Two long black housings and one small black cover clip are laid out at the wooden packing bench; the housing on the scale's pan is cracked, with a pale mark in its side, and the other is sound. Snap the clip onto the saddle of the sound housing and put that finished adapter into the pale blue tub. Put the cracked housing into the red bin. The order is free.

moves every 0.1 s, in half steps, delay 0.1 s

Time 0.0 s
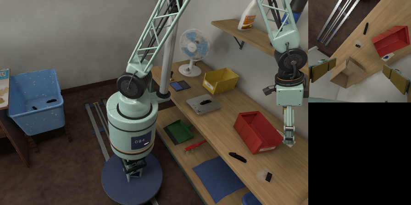C541 R654645390539591486541496591176e542485427

hold
B500500503
B499500511
B497500522
B496500534
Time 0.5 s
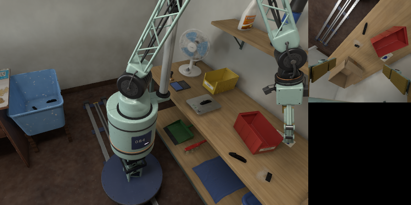C541 R655646394539591487539496592176e542485428

B494500544
B493500554
B492501562
B492501569
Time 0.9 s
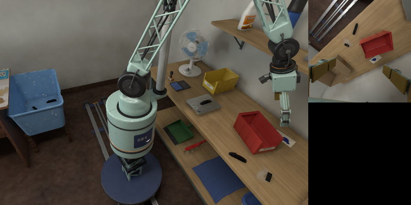C541 R660645421541591492527496596176e544485438

B491501574
B490502579
B490503581
B490504582
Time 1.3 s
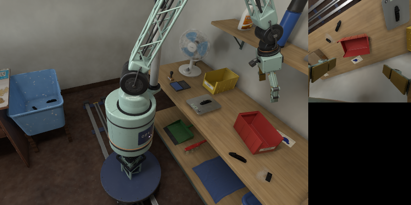C541 R661645465541591501505497600176e544485456

B491504581
B491504579
B492505575
B493505570
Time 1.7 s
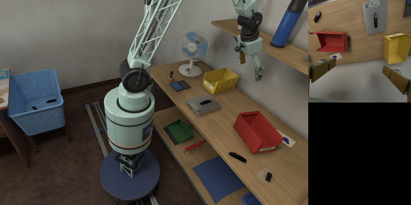C541 R653645511540591510482497598176e541485475

B494504563
B495504554
B496504544
B497503534
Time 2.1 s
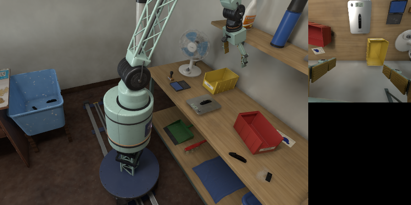C541 R640645544538591517465497594176e535485490

B498502524
B499501513
hold
hold
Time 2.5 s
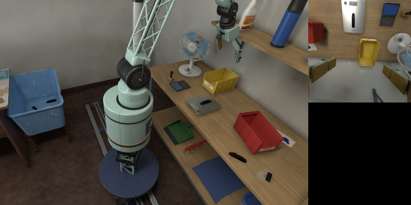C541 R635645555537591519459497591176e533485496

hold
hold
hold
R495506494504510501460
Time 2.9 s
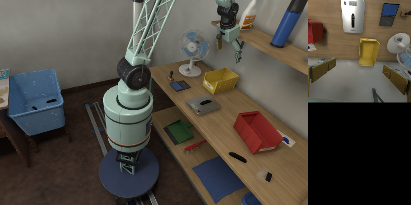C541 R635645555536591520459496591176e533485496

R489512488509522505460
R481520479514538509460
R475528473520552510460
R470536469524560512460
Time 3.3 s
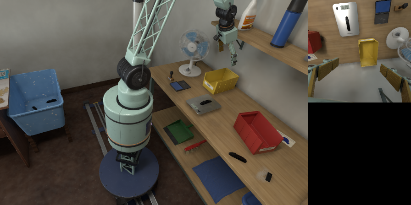C541 R632649552536591520479487597153e533484495

R470538468525564514460
R472540468527564515460
R472542468527564515460
R472544468524564516460
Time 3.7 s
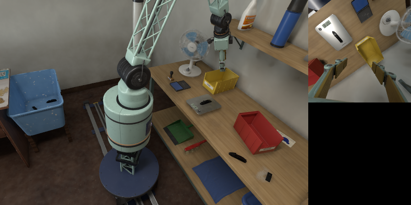C541 R626657545537590521527468591095e534485494

R474546471524566518467
R476548471524566518500
R476548469522564515500
R478548470522562515500
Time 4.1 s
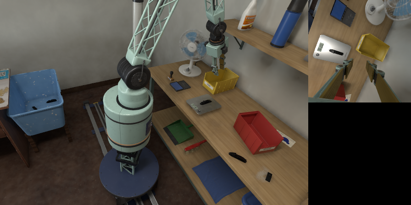C541 R620666540537591520569459560055e538486496

R482548471522560515500
R482552471522560515500
R480556471524566518500
R479560472526570519500
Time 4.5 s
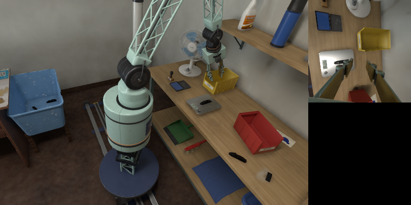C541 R616677534535592518591461517055e545490498

R483558474524568516500
R485558474522566515500
R484558476520566517500
R486560479520566517500
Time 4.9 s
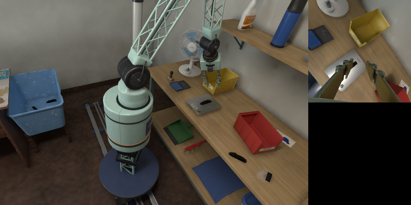C541 R612689529534592518590474465055e556496500

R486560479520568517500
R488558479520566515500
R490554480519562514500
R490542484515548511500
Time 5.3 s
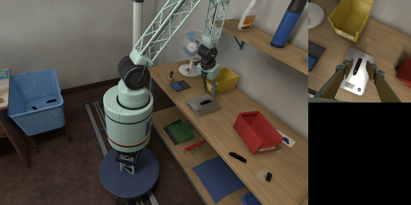C541 R610702524531594516564492424055e568504504

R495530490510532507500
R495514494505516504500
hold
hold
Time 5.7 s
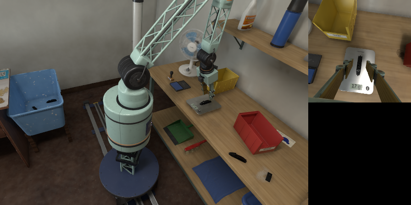C541 R609707522530594516547500412055e576510505

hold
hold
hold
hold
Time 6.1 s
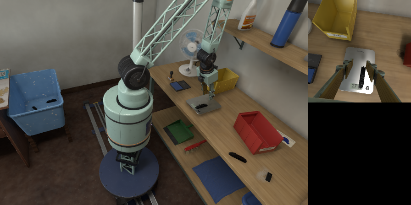C541 R608707522530594516547500412055e575510505

R497504491499502502500
R492510479499502504500
R490520465496504507500
R488528458495504509500
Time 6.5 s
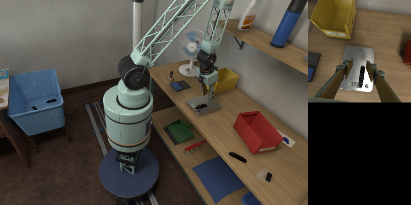C541 R607708519529595515546500411055e577510504

R491532468496504507500
R494534479
R496536492
R499534497497500501460
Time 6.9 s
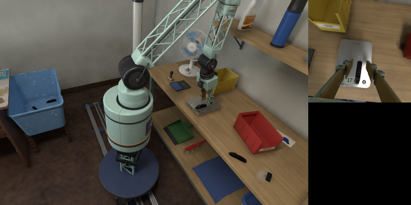C541 R606715514525596513544500410055e583515502

R500526500497500501460
R500516500500500500460
R500508500500500500460
R500502500500500500469
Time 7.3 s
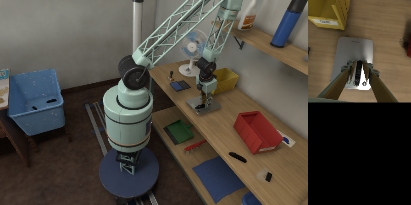C541 R606720513525596512544500410024e589521504

hold
hold
hold
hold
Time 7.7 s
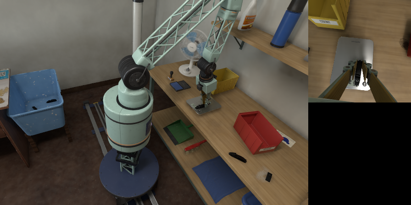C541 R606720513525596512544500410021e589521504

R500490500
R504476501501502498500
R511452506500504494500
R522432509497508489500
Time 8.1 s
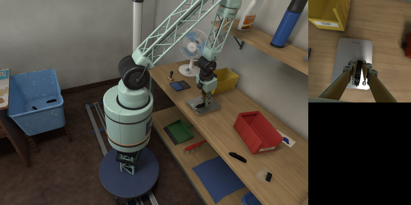C541 R606717513526596512543500410021e587519504

R531416514497512484500
R539406516498516480500
R538402514498520479500
R530400505498524479500
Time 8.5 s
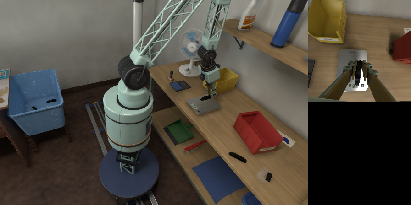C541 R613699516537592509534495406021e570505503

R521410486498528480500
R516422463497534484500
R514442435495542488500
R516464415494546494500
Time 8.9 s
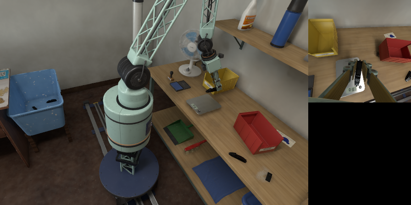C541 R617680512548587499513492401021e551493500

R533488410495548496500
R549502411494550498500
R565508416496552499500
R572510420498552499500
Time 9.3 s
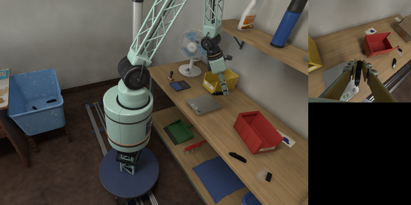C541 R625677494546587482479491403021e550491495

R573510420501550498500
R575508421503550499500
R576508419505550497500
R575508421509550497500
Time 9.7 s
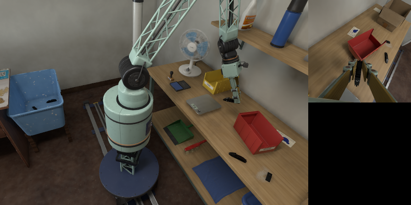C541 R640679478536588470446494416021e561497490

R575508421512550495500
R575506421514548496500
R577508422514548494500
R575508421516546495500
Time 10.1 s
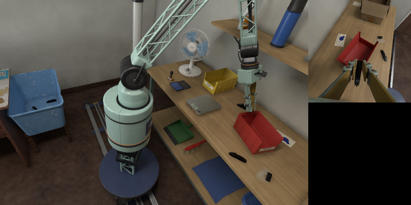C541 R656681462525591468419502441021e572502481

R573508422519544493500
R569506427519540493500
R555504444515530492500
R535502463511520493500
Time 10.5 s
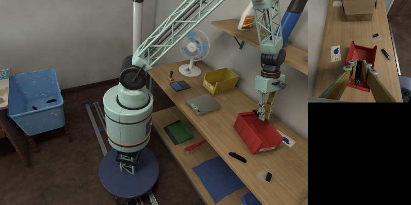C541 R671682446518595474405509470021e582508468

R517500480504510493500
hold
R500500500498500499500
hold
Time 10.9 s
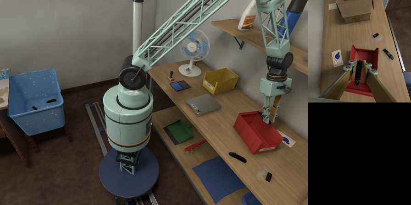C541 R674682443519595476404513477021e584510463

hold
R501516498
R501534496
R502566494498500499500
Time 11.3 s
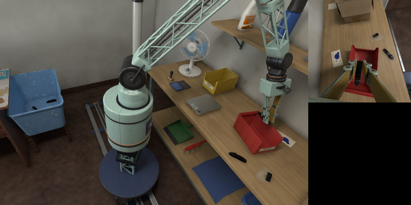C541 R674684443518595476404513477021e585511464

R502590492
R503606490
R503608490500500500500
R502598492
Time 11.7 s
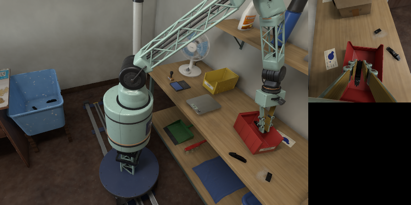C541 R675704441517595475403512477021e596521463

R502586494
R499564497503498499500
R498546499
R500528500
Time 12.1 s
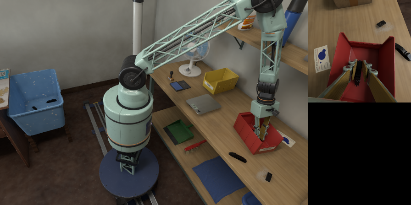C541 R675720440518595476404512476021e607533462

R500520500500500500517
hold
R500502500
hold
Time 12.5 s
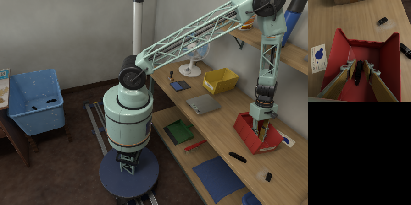C541 R675723440518595476404512476038e609536461

R500502500
hold
hold
R500488500
R500472500
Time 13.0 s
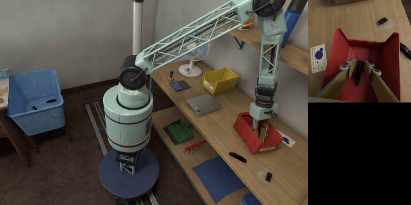C541 R675723440517595476404512476039e609536462

R500444500498500499500
R500422500496500501500
R498404499495500503500
R498394499495502503500
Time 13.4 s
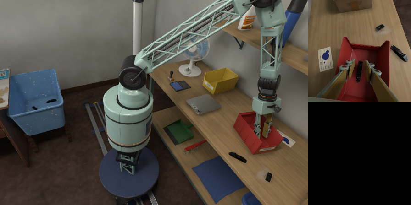C541 R675710440518595474404512476039e603529462

R495390496496506501500
R490392491496510499500
R483402476496518499500
R473416458498526499516
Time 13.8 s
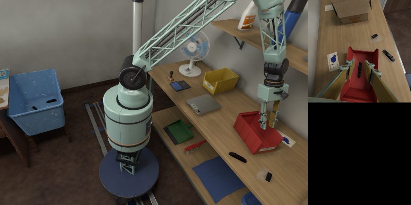C541 R673688439518594471403512480039e590515464

R466448437499534502500
R463480417501538504500
R469516404499538508500
R474536397499538510500
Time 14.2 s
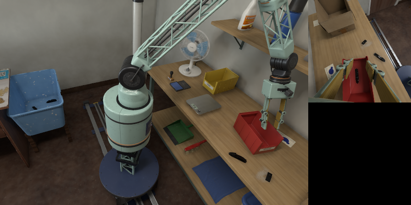C541 R667679425510594468401512504055e582508458

R484550398499536510500
R495554402498536508500
R504558407498536508500
R511564413498534506500
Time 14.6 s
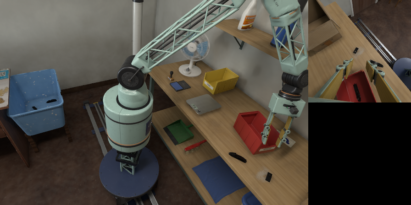C541 R664688404495595469405505530055e591517446

R514568423496530505500
R514568431497526503500
R513570439497522503500
R509566444497520503500
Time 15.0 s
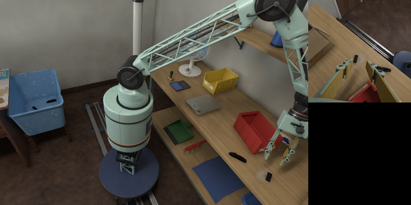C541 R667702389484594471413501550055e603532434

R506550460497514501500
R504532474498508499500
R502514488
hold
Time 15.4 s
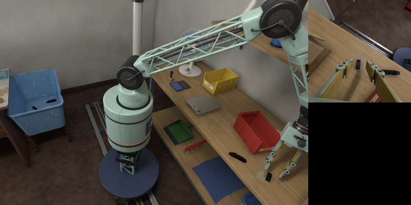C541 R668712381479594473419499558055e609544426

hold
hold
hold
R500516500
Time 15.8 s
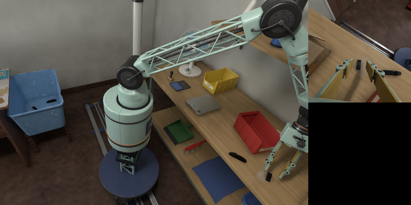C541 R668712381480594472418500558055e610544426

R500532500
R501550498
R501554498498498499460
R500546500498498499460
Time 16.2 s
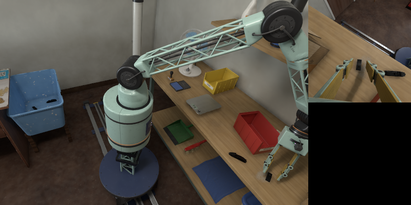C541 R668719380480594472418500558055e612548425

R500528500500498500460
R500510500501500498460
R502504501501500498470
hold
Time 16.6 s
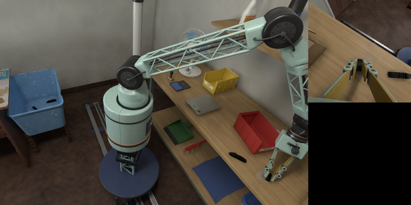C541 R668724380480594472418500557021e615553425

R500500500
hold
hold
R500488500498498499500
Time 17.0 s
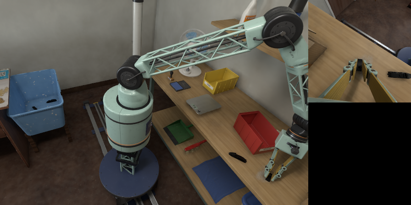C541 R668724380481594472418500557020e615552425

R500474500496492501500
R499454502487478500500
R497442501479462502500
R494438506472452502500
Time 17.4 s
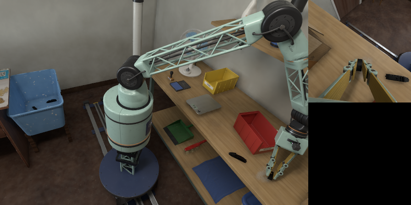C541 R668718380484592465412503548020e612548428

R488444511472448502500
R481458519478446503500
R471470526484444505500
R464482533487446507500
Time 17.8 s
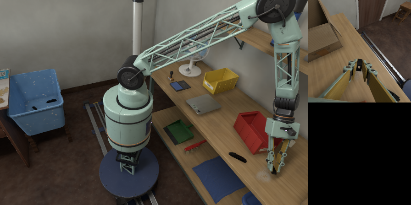C541 R665707383501585447401507510020e606535438

R456490539493448508500
R453494542499450510500
R449498543503450511500
R448502544509452511500
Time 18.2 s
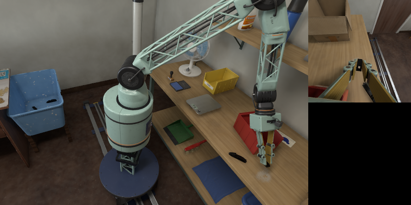C541 R656705392518582446404502471020e600527444

R449504543512454510500
R449506541513456511500
R457514537513458511500
R463520532515460511500
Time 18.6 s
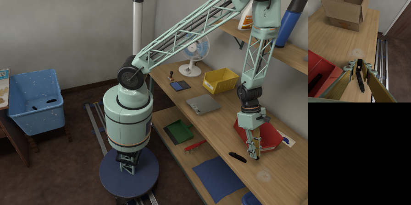C541 R645706401529587459419499441020e592519442

R469530524517460514500
R478540516517460514500
R489546509515464511500
R497540503512476508500
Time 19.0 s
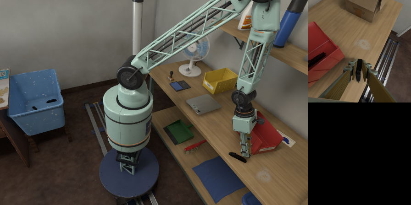C541 R639713406530592475440498420020e590519435

R501524498507486504500
R503510497503494503500
hold
hold
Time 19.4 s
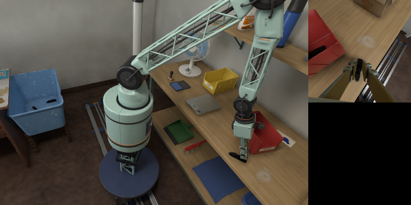C541 R639718406529594482447500415020e592523429

hold
R501502498499498497500
R501504498
R502508501
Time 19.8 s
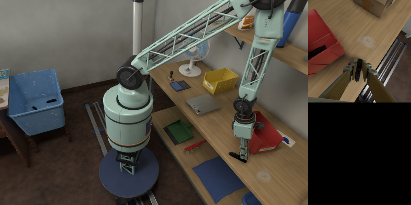C541 R639718406530594482448500415020e592523429

R502510501
R500512500
R500510500
R500510500
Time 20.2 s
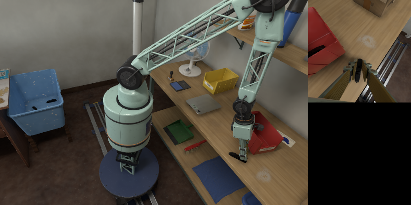C541 R639720406530594482448500415020e594525428

R500510500
R500512500
R500512500
R500510500
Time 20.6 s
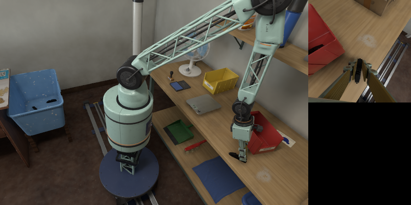C541 R639722406530594482448500415020e595526427

R500512500
R500514500
R500518500
R500500500
hold
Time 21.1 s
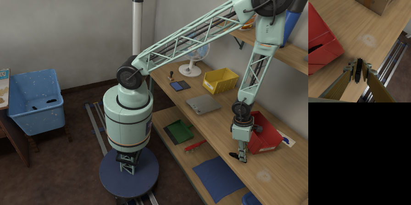C541 R639723406530594482448500415020e596527427

hold
hold
hold
hold
R500494500
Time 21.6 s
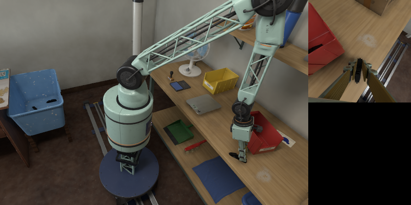C541 R639723406530594482448500415020e596527427

R500484500
R498462499501500498500
R500440500499500496500
R500418500498500493500
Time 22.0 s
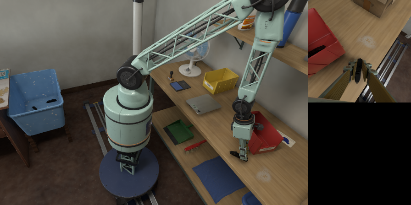C541 R639717406531593482448501415020e593524428

R501408503499500491500
R497404510499498491500
R494406519499496491500
R491414541498494493500
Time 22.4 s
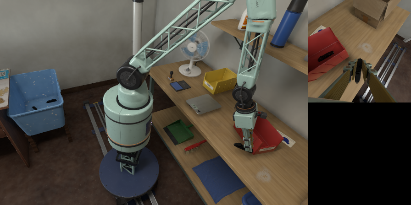C541 R639698407537591481449503414020e579510433

R484426562499492496500
R477448587501488498500
R471470604502484501500
R470486614503480503500
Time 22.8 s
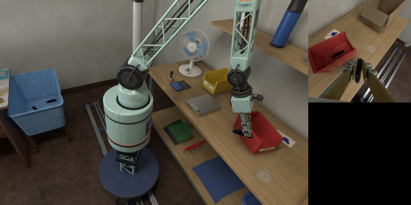C541 R635684422541589482455503411020e565498444

R469496618504478508500
R469500618506478508500
R471502610506478506500
R477500585506482506500
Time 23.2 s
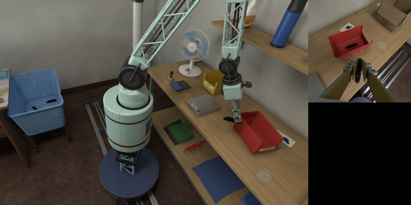C541 R628683445540591488468501405020e560494457

R488498557507488504500
R497500530
R501500511504496501500
hold
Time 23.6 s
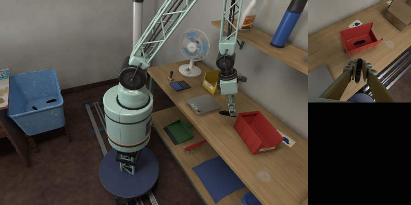C541 R625683456539592492474503403020e559493463

hold
hold
hold
B500500502
B500500506
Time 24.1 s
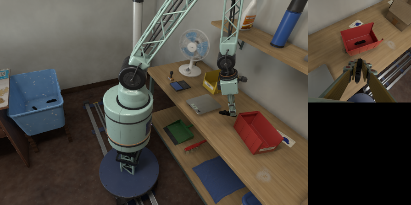C541 R625683456539592493475504403020e558493462

B499501512
B499501517
R499500502 B499502521
B499502525
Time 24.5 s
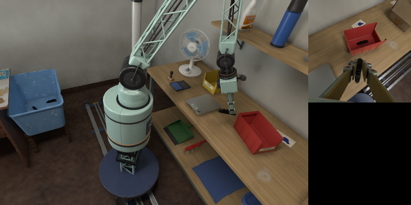C541 R626683461539592494478503403020e558493465

B498502530
B497503535
B497504540
B497504544
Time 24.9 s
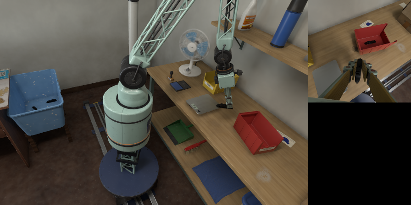C541 R625683475539592497486503401020e558493474

B497505548
B497506552
B496507556
B495508560
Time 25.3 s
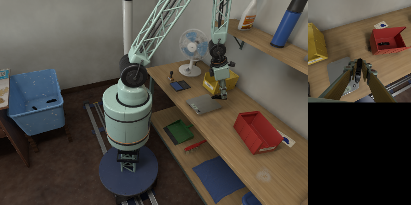C541 R621683498539592503500503400020e555493488

B496509563
B496510566
B496512570
B496513573
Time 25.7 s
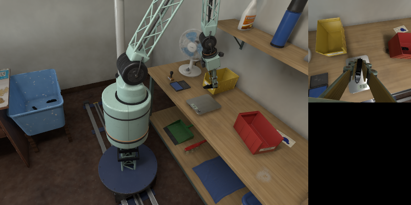C541 R612684528538592509518502402020e548493507

B496515576
B497516578
B498517581
B499518583
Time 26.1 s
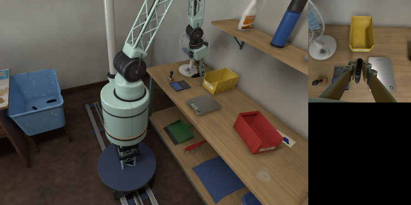C541 R593683564535592517539503408020e536493529

B500519584
B501520586
B502521588
B504522589
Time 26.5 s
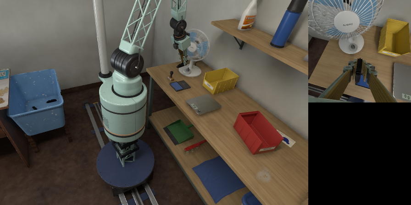C541 R565684599530592525560502420020e518493551

B506522589
B507521590
B508521590
B509521590
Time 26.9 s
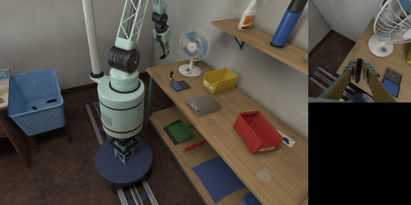C541 R528684630522592532579502438020e495493572

B511520590
B512519590
B513518589
B514516588
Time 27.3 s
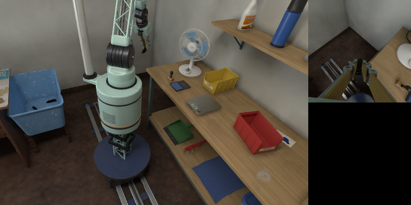C541 R486684652513592537592502461020e469493587

B515515587
B515514585
B515512584
B514510582
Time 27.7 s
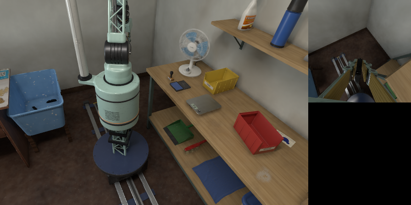C541 R442684663504592539599502486020e443493596

B514509579
B514507577
B513506575
B512505571
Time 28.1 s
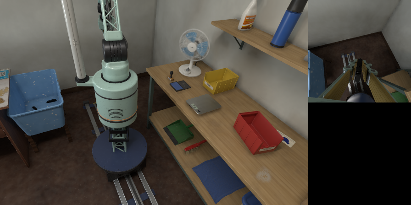C541 R404684664494592539600502509020e420493599

B511504568
B511503565
B510502562
B509501558
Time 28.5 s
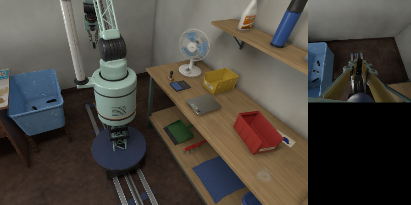C541 R373684657486592537596502529020e402493596

B507501554
B506501550
B506500546
B505500541
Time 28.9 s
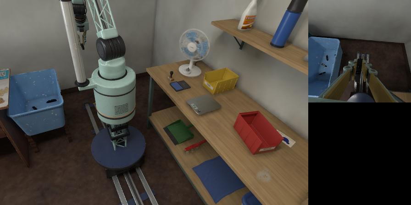C541 R350683646481592534590503544020e389493591

B504500537
B504500533
B503500528
B502500523
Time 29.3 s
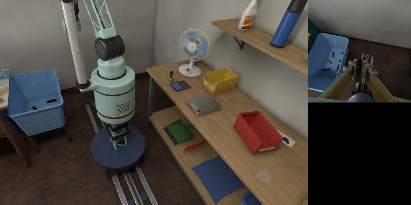C541 R337683637477592532584503554020e381493587

B502500519
B501500514
B501499509
hold
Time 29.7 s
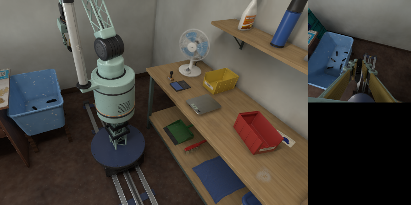C541 R330683631475592530581503559020e377493584

hold
hold
hold
hold
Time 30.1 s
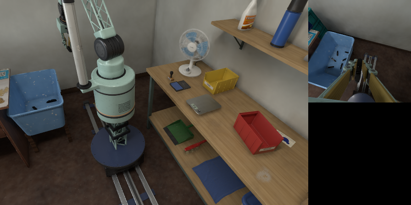C541 R329683631474592530580503560020e377493584

R488512492498500499500
R473528485499500497500
R450552474497502495500
R434568462495502494500
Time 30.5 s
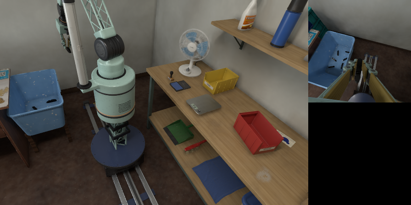C541 R327686629475592529580503560020e373495584

R420580454495502494500
R416582453497502497500
R415582452496504499500
R415582452496504499500
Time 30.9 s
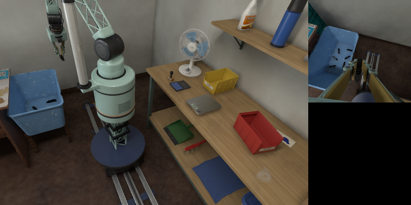C541 R311702621480594527582500557020e350507585

R412580453498504499500
R412580453500506500500
R414580454500506500500
R412582453502506501500
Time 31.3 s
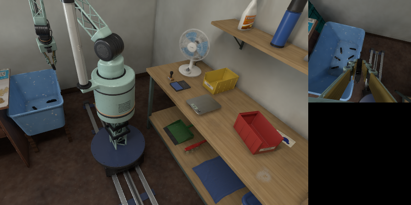C541 R294720611484595527585499553020e327524579

R411582455501508503500
R413582456501508504500
R415584458501510504500
R415588463503512505500
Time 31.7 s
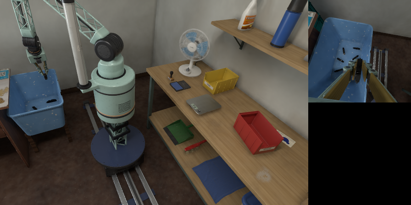C541 R276738601488595529588497548020e308542570

R419594472503512505500
R426600481500512506500
R433606493500508506500
R440610504
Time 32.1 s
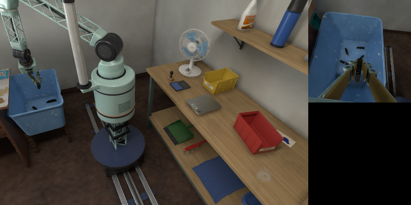C541 R261759594491595531592496539020e293564563

R450614518
R460618527
R468618536
R472618542
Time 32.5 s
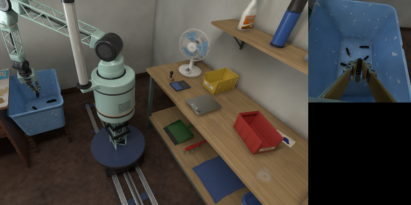C541 R251784596491595531593496537020e284589564

R475618545
R477618545500498506500
R479616546
R477612547502498507500
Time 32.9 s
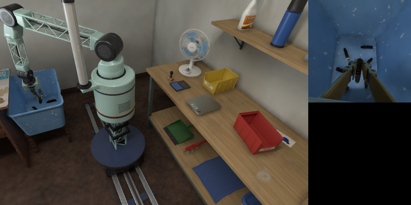C541 R247809604491595531593497537020e280614572

R477606547502498507500
R479596546
R481582540
R483570533
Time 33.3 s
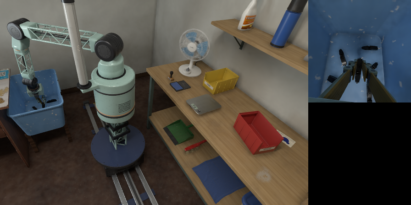C541 R243832612490594531593498538020e280638578

R486554523
R491542514
R495526509
R496516507501498503519
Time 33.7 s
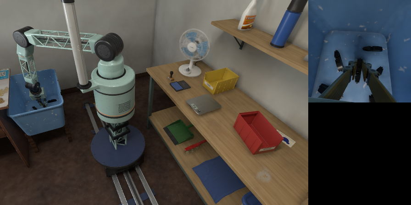C541 R241845616488594531593499538020e282652581

hold
R499502502499500502500
hold
hold
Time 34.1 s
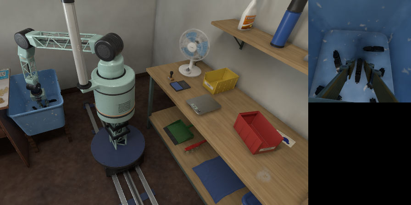C541 R241847617487594532592500538039e282654581

hold
R501488498
R503472497
R506446489
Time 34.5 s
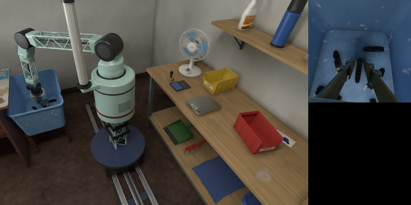C541 R241846617487594531592500538039e282653581

R508428482500500500515
R513410471
R518402462
R520394458499502496500
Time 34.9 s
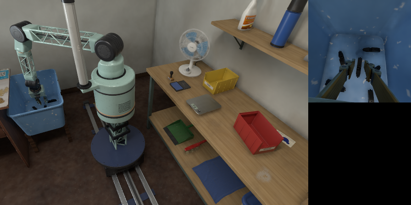C541 R242832613485594531592502539042e280638579

R522392459
R522386459498502493500
R523384459
R523384461
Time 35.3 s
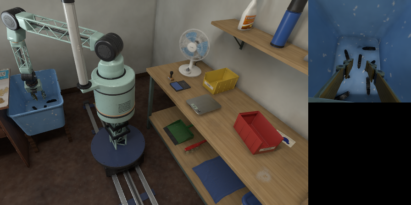C541 R246809605486594531592501539054e280614573

R523384461
R520384462
R520386462
R522390465
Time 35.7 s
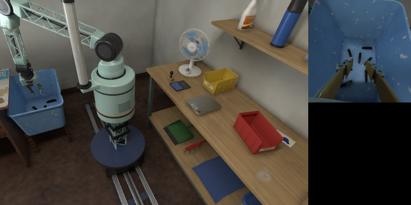C541 R249785596486594531592501539054e284589565

R519398466501500498500
R515422473
R512450483
R507478492
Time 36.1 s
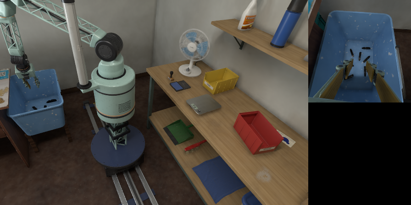C541 R252764589485594531592502539054e290569559

hold
hold
hold
hold
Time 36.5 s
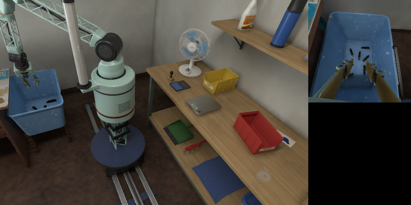C541 R253761588487594531592500539054e291566558

hold
hold
hold
hold
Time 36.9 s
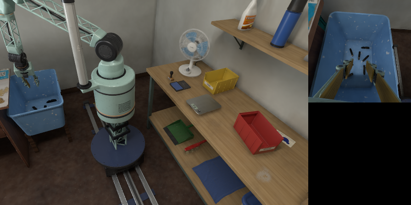C541 R253761588487594531592500538054e291566558

hold
hold
hold
hold
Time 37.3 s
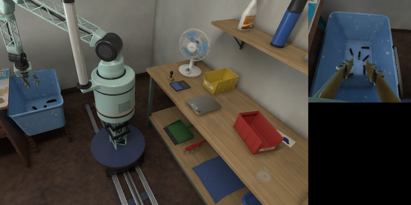C541 R253761588487594531592500539054e291566558

hold
hold
hold
hold
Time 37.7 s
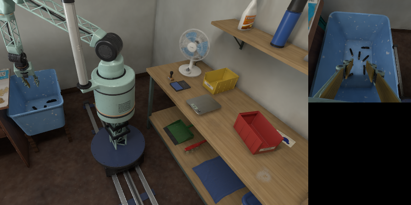C541 R253761588487594531592500539054e291566558

done
